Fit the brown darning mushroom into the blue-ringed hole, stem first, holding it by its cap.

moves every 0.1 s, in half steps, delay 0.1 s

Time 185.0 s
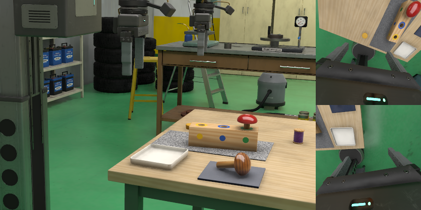C512 R485537521500600500482500402110e432436509 L535538639500600500483500402110e511435690

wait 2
R499498496500502500500
R497496490499504498500
R493496483501508497500
R491494478501512496500
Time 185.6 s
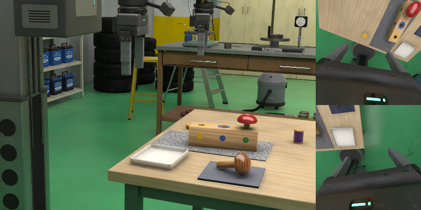C512 R484537520501600500480500402110e430437509 L535538639500600500482500402110e512435690

R489492472501514496500e468502491
R487492466500518494500e462502491
R484492463502520493500e457508489
R479494461504524492500e447516485
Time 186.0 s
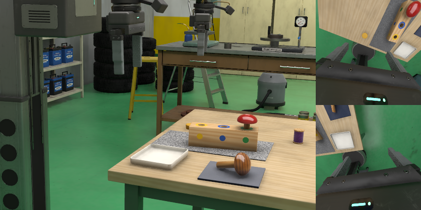C512 R482536514504600501470502405110e425437507 L535538639500600500482500402110e512435690

R476498459506526492500e445520484
R476502459505526490500e440528483
R477506461507526489500e442534483
R476512466510528491500e442542483
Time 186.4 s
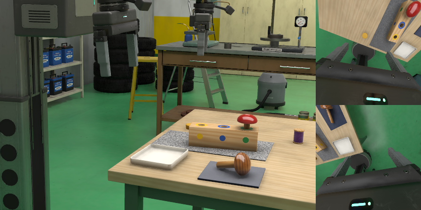C512 R478535507511599503455508411110e415441504 L535538639500600500482500402110e512435690

R478520469512530492500e444548482
R480526477514528491500
R487532485516526491500
R494538494518526490500e462570485
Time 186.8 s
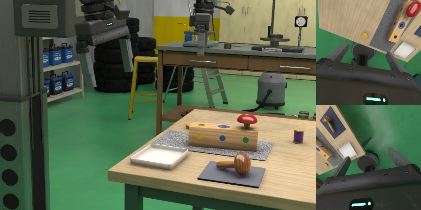C512 R474539501518598509440519422110e403451501 L535538639500600500483500402110e512435690

R503544503520524491500e474580485
R512546513523520493500e483582486
R522548522523516493500e494584489
R533548531522514495500e509586489
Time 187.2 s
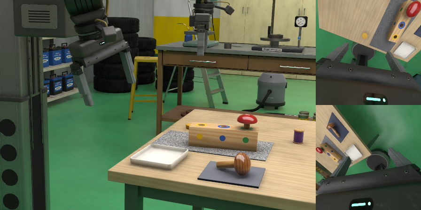C512 R475548502526594520430533436110e398465498 L535538639500600500482500402110e512435690

R546544540522510495500e525580492
R555542548522508495500e536576495
R564536555520504496500e546574498
R572528561518500496500e559562500
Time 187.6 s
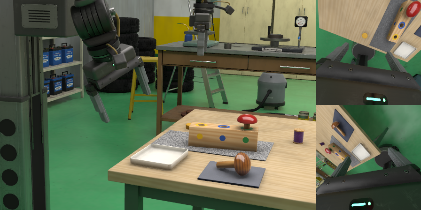C512 R484557510531590532427544447110e401481496 L535538639500600500483500402110e512435690

R577516564514496498500e570548503
R579508565512494498500e579534504
R580502567508492499500e582522507
R579496565504490501500e592514511
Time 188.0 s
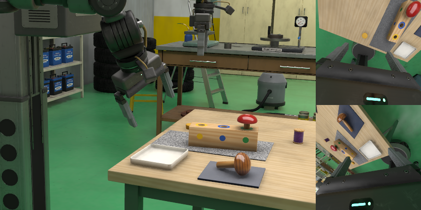C512 R499560522531586541429550450110e414492497 L535538639500600500482500402110e512435689

R574490562501488504500e591502515
R567490558499488504500e591494517
R559490553495488506500e588482518
R548490546492486507500e584474521
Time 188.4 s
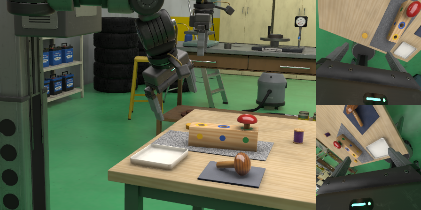C512 R514559535524586544433548444110e436492500 L535538639500600500483500402110e511435690

R541488535488486510500e579464525
R533490525487486511500e574462527
R530488516484488509500e565458527
R525486507482490510500e561452527
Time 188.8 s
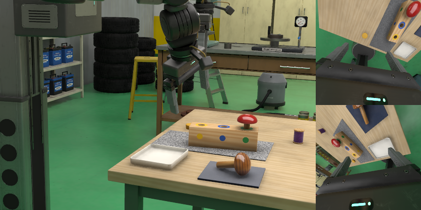C512 R521557540516590540435540435110e448487504 L535538639500600500482500402110e512435689

R521484500482492508500e550450526
R517482493482494508500e543454524
R515478489481494506500e540454527
R513480488483496505500e532458521
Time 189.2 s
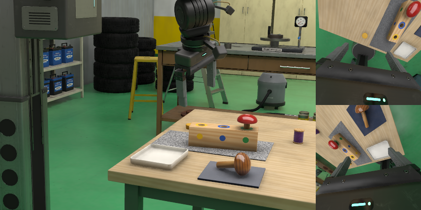C512 R525553540508596528437526427110e460475510 L535538639500600500482500402110e511435690

R510482486485498505500e528464521
R508482487489498504500e520470517
R507484489490498503500e514478512
R506488492492500502500e509486508
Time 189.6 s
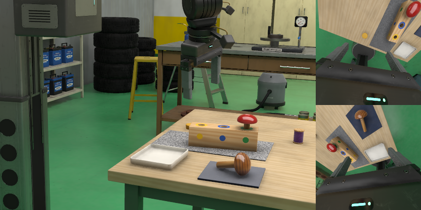C512 R527550537505598520438519424110e464470513 L535538639500600500482500402110e512435689

Re509490508
R499498498498500501500
hold
hold
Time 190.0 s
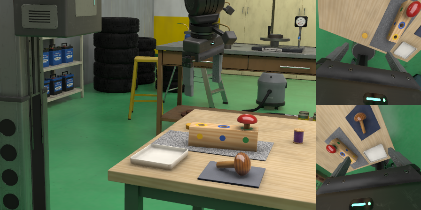C512 R527549537505598518438516424110e465468514 L535538639500600500482500402110e512435689

hold
R522504495500500500485
R546510487
R572516481
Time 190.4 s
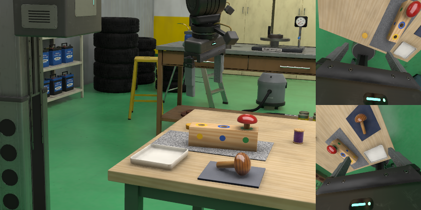C512 R529549536505598518438517424110e466468515 L535538639500600500483500402110e512435690

R587522476
R587530476
R577538478
R558542484
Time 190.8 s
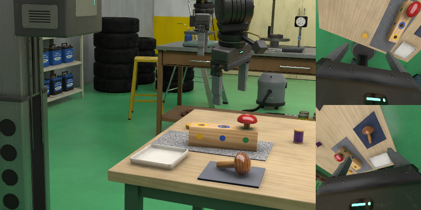C512 R547555531504598518438517424095e485473533 L535538639500600500483500402110e511435690

R538538488
R521526493e521520533
Re504504507
Re496496495
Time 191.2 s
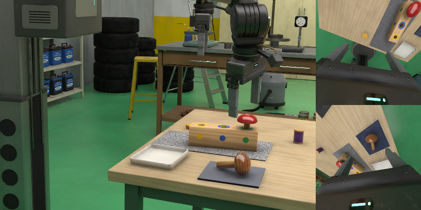C512 R552561530504598518438517423095e492478542 L535538639500600500482500402110e511435690

Re499498498
R500500500499500498500e501500496
R500500500e499502498
hold
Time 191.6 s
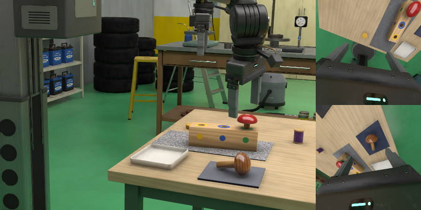C512 R552560529505598518438517424095e491478542 L535538639500600500482500402110e511435690

hold
hold
R501502502 L498502501
R501516502e500516500 L498516501e500516500
R500534500e499534498 L500534500e500534500
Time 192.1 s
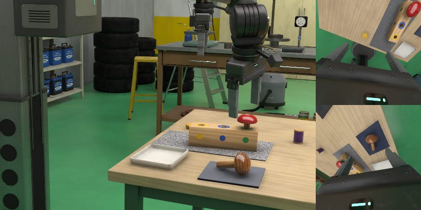C512 R552561529505598518438517424095e491478542 L535538639500600500483500402110e512435690

R500550500e499550498 L500550500e500550500
R500558500e500556500 L502558499e502554499
R500558500e501556502 L500558500e504554499
R500548500e500548500 L501548502e502548499
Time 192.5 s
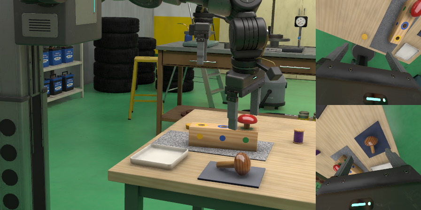C512 R552569530505598518438517424095e491487542 L535547639500600500482500402110e512443689

R500542500e500544500 L499544503e500546500
R498538501e499542498 L498540501e498542501
R498530501e499534498 L500530500e496534501
R500514500 Le496518501
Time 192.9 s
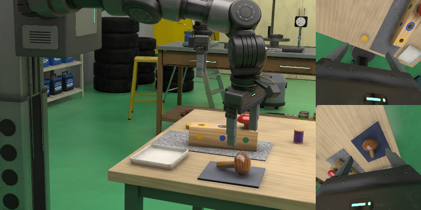C512 R552579530505598517438517424095e491496542 L535556639500600500483500402110e512452689

L500502500
hold
hold
hold
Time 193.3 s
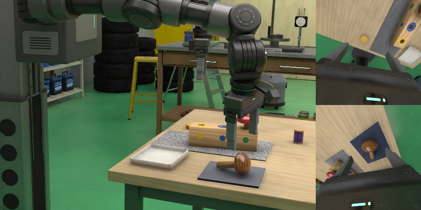C512 R552580529505598517438517424095e491498542 L535558639500600500483500402110e511455690

R501520502500500500486
R501540504
R502558506498502501500
R504562505
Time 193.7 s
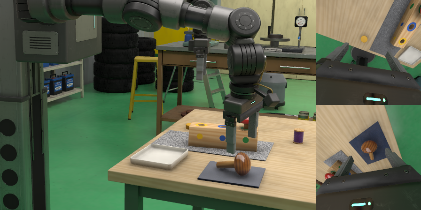C512 R552584530505598517438517424087e492501542 L535558639500600500482500402110e511455690

R504558505
R501550504
R501538502
R501528502
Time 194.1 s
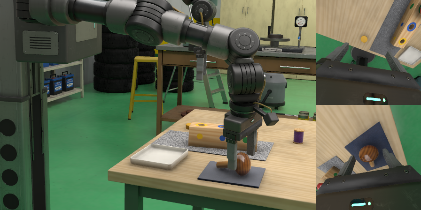C512 R553595531505598517437516424081e493509546 L535558639500600500482500402110e511455690

R501514502
R500506500
hold
R500500500500500500465
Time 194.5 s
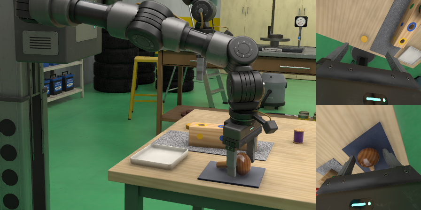C512 R553599531505598517437516424081e494512547 L535558639500600500482500402110e511455690

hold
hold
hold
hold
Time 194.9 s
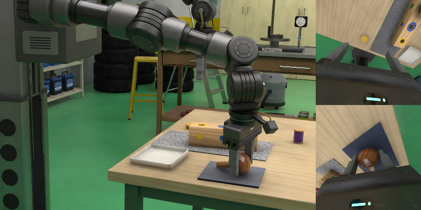C512 R553599531505598517437516424059e494512548 L535558639500600500482500402110e511455690

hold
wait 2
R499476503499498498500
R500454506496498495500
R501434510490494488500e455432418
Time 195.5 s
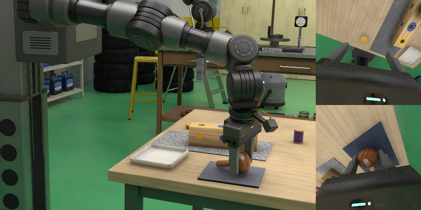C512 R553597531506599516438516423059e493511547 L535558639500600500483500402110e511455690

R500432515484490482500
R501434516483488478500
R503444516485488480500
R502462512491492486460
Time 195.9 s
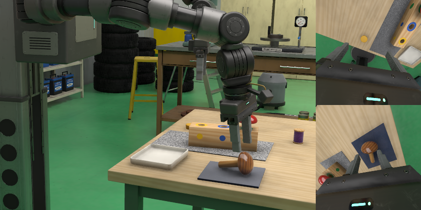C512 R553583534518598506446515417046e482498528 L535558639500600500482500402110e511455690

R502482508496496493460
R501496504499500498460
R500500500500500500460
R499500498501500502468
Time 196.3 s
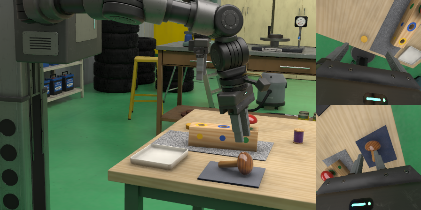C512 R554580535522598504447515416025e480496527 L535558639500600500483500402110e511455690

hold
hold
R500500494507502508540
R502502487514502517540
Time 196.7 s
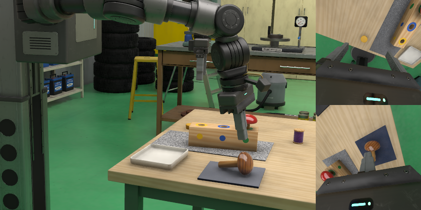C512 R554580535520598504447515416000e480496527 L535558639500600500482500402110e511455690

R503502484517502522540
R502502487516502522540
R501500489512504517540
R503496495507502510540
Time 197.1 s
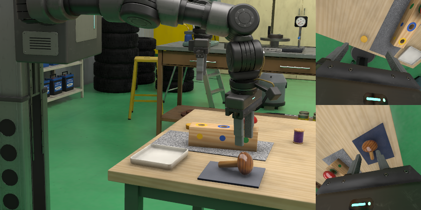C512 R554581532507599515444516419051e490498539 L535558639500600500482500402110e511455690

R503494497503500503532
hold
R499500498
hold
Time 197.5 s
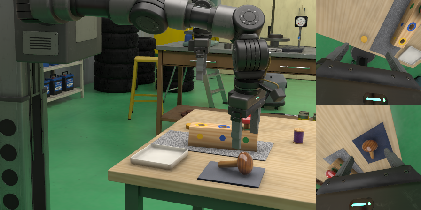C512 R554580531504598518443517420090e495501549 L535558639500600500482500402110e511455690

hold
R501520502500502500491
R499540503
R499558504
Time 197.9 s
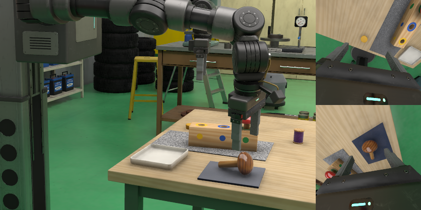C512 R554583531504598517442517420082e495502549 L535558639500600500482500402110e511455690

R503562503498500501500
R502560506
R501552504
R501540504
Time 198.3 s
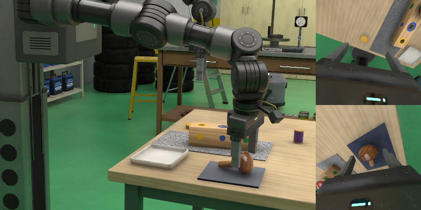C512 R555594532504599517442516420081e496510551 L535558639500600500482500402110e511455690

R501528502
R500514500
R502506499
hold
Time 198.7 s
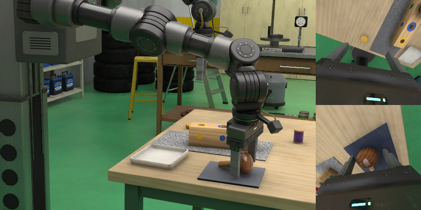C512 R555599532504599517442516420081e496515553 L535558639500600500482500402110e511455690

R500500500500500500465
hold
hold
hold
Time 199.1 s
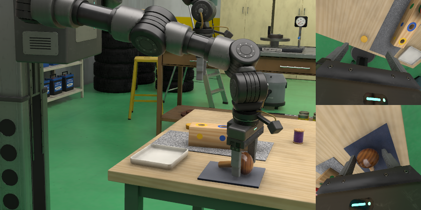C512 R555599532504599517442516420068e496515553 L535558639500600500482500402110e511455690

hold
hold
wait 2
R501474502499500496500
R500456506498498494500
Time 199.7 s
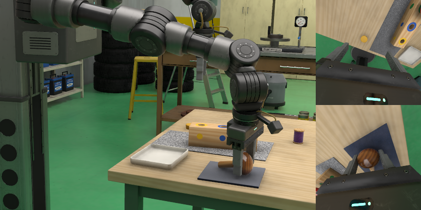C512 R555599532504599517442516420059e496515553 L535558639500600500482500402110e511455690

R499450509496496493500e482452449
R495460512493494492500e464464426
R501458508490492488500
R502458508489492487500
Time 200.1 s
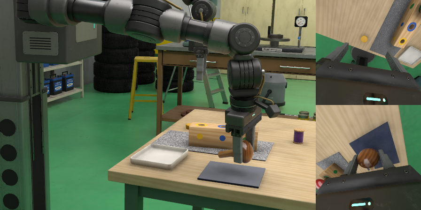C512 R555591534509599513445516418059e492508544 L535558639500600500483500402110e511455690

R503456510489492485500
R502454514488492483500
R502462512491494486500
R501478508
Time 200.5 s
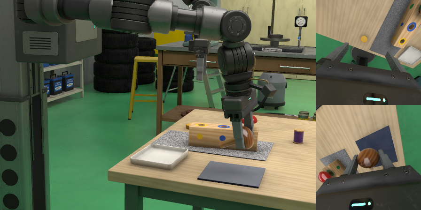C512 R555582536519598506452514414059e484503531 L535558639500600500482500402110e511455690

R501492502499498498500
hold
hold
hold
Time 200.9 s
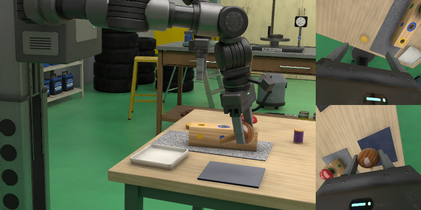C512 R556581536521598505453515413059e482502528 L535558639500600500483500402110e511455690

hold
R497492518496498493500
R499484536491496486500e478494476
R497476556484494478500e472492471
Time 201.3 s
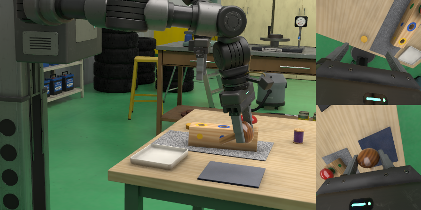C512 R555580538523597503454514412059e481502528 L535558639500600500482500402110e511455690

R496472566483492472500e475494474
R497472576481490468500e483498480
R498474578481490466500e493502492
R498476578480490464500e500506500
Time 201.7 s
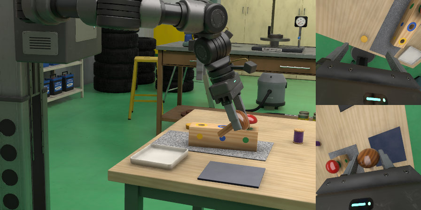C512 R555575551541591494461512409059e476501523 L535558639500600500483500402110e511455690

R499476576482490464500e507502508
R497480576483490466500e518510515
R496480575483488466500e522512522
R499480576482488464500e529514531 Le500498500
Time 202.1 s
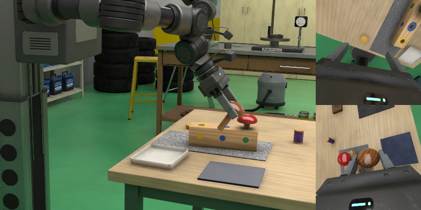C512 R554570566562577487470508405059e478502524 L535558639500600500482500402110e511455690

R498486572482490464500
R496486575484490463500
R495492571484490463500e529544543
R497494564487490464500e519552534
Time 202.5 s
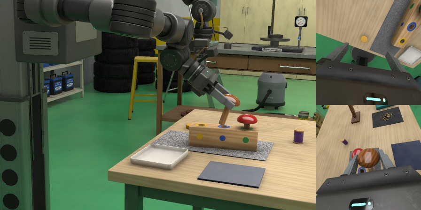C512 R554567580580558484478504402059e484506531 L535558639500600500482500402110e511455690

R497498556488492468500e515540527
R496504541490494476500e514502523
R497504530493496483500e522474522
R497504518497498490500e516474516
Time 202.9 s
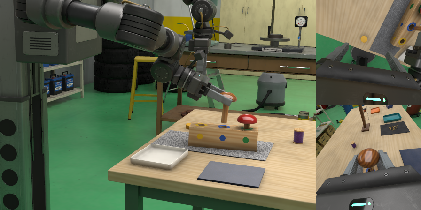C512 R553568590590540484483499401059e487513537 L535558639500600500482500402110e511455690

R499502511e506488506
hold
R498502501
hold
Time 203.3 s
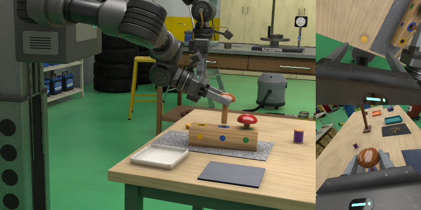C512 R553568592591537485484499401059e489510539 L535558639500600500483500402110e511455690

hold
hold
R499506503499500498500
R499512503498500494500
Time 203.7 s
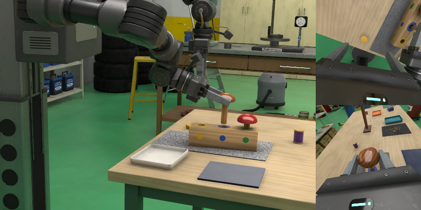C512 R553568592592537485484499401059e489510539 L535558639500600500483500402110e511455690

R499516503
R500520500e516478522
R499530498e514484523
R499536498e518484530
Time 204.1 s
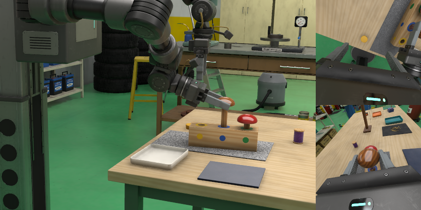C512 R553572592592535484484499401059e493505544 L535558639500600500483500402110e511455689

R500544500e521488539
R500546500e519496540
R500538500e515500535
R500528500e510504524
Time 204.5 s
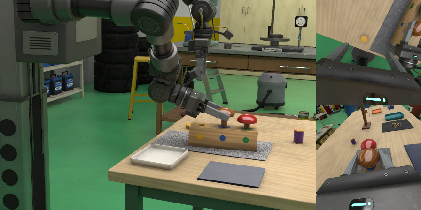C512 R553580592592535485484499401059e496502551 L535558639500600500482500402110e511455690

R500518500e507504515
R498512501e503504510
R497506499e502502506
Re501502502
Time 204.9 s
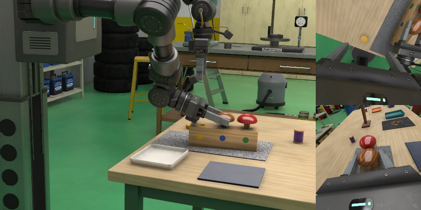C512 R553583592593534485484499401059e498503555 L535558639500600500482500402110e511455690

R500506500
hold
hold
R500506500499500503516
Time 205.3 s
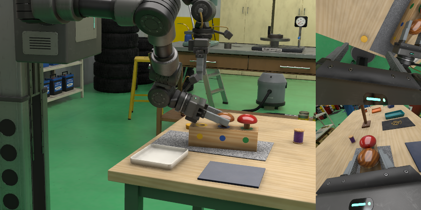C512 R553583592593534484484499401059e498503555 L535558639500600500482500402110e511455690

R500506500499500503500
hold
hold
hold
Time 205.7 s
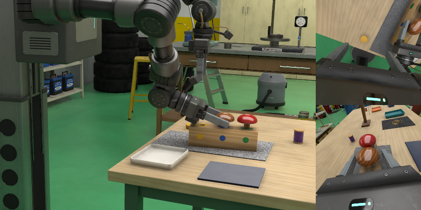C512 R553584592592535484484498401075e498504555 L535558639500600500482500402110e511455690

hold
R496492501
R494478500
R484462501
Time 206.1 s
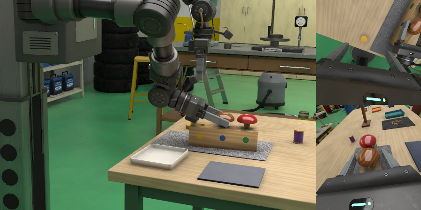C512 R553583592592535484484498401075e498504554 L535558639500600500483500402110e511455690

R468450506
R452446509500500500535
R440444511e451548425
R440446511e456546441
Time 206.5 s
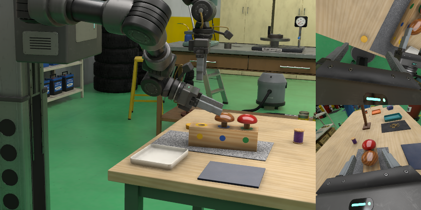C512 R546574593592536484484498401083e491508542 L535558639500600500482500402110e511455690

R447452511e466534460
R463466510e478522478
R483482505e496508493
hold
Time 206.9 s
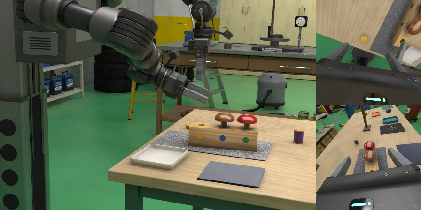C512 R537566595592536484484498401110e483516533 L535558639500600500482500402110e511455690

hold
hold
hold
hold
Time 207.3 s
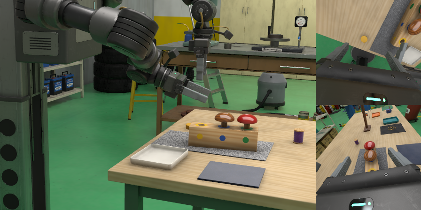C512 R537565595592535484484498401110e483516533 L535558639500600500483500402110e511455690

hold
hold
hold
hold
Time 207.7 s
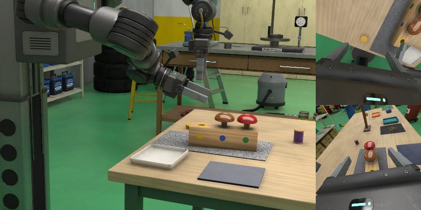C512 R537565595592535484484498401110e483516533 L535558639500600500482500402110e511455690

hold
hold
hold
hold
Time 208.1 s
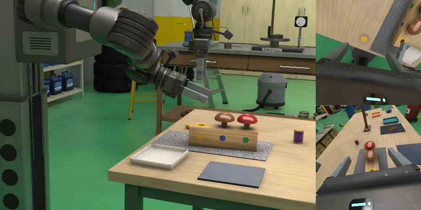C512 R537565595592535484484498401110e483516533 L535558639500600500482500402110e511455690

done
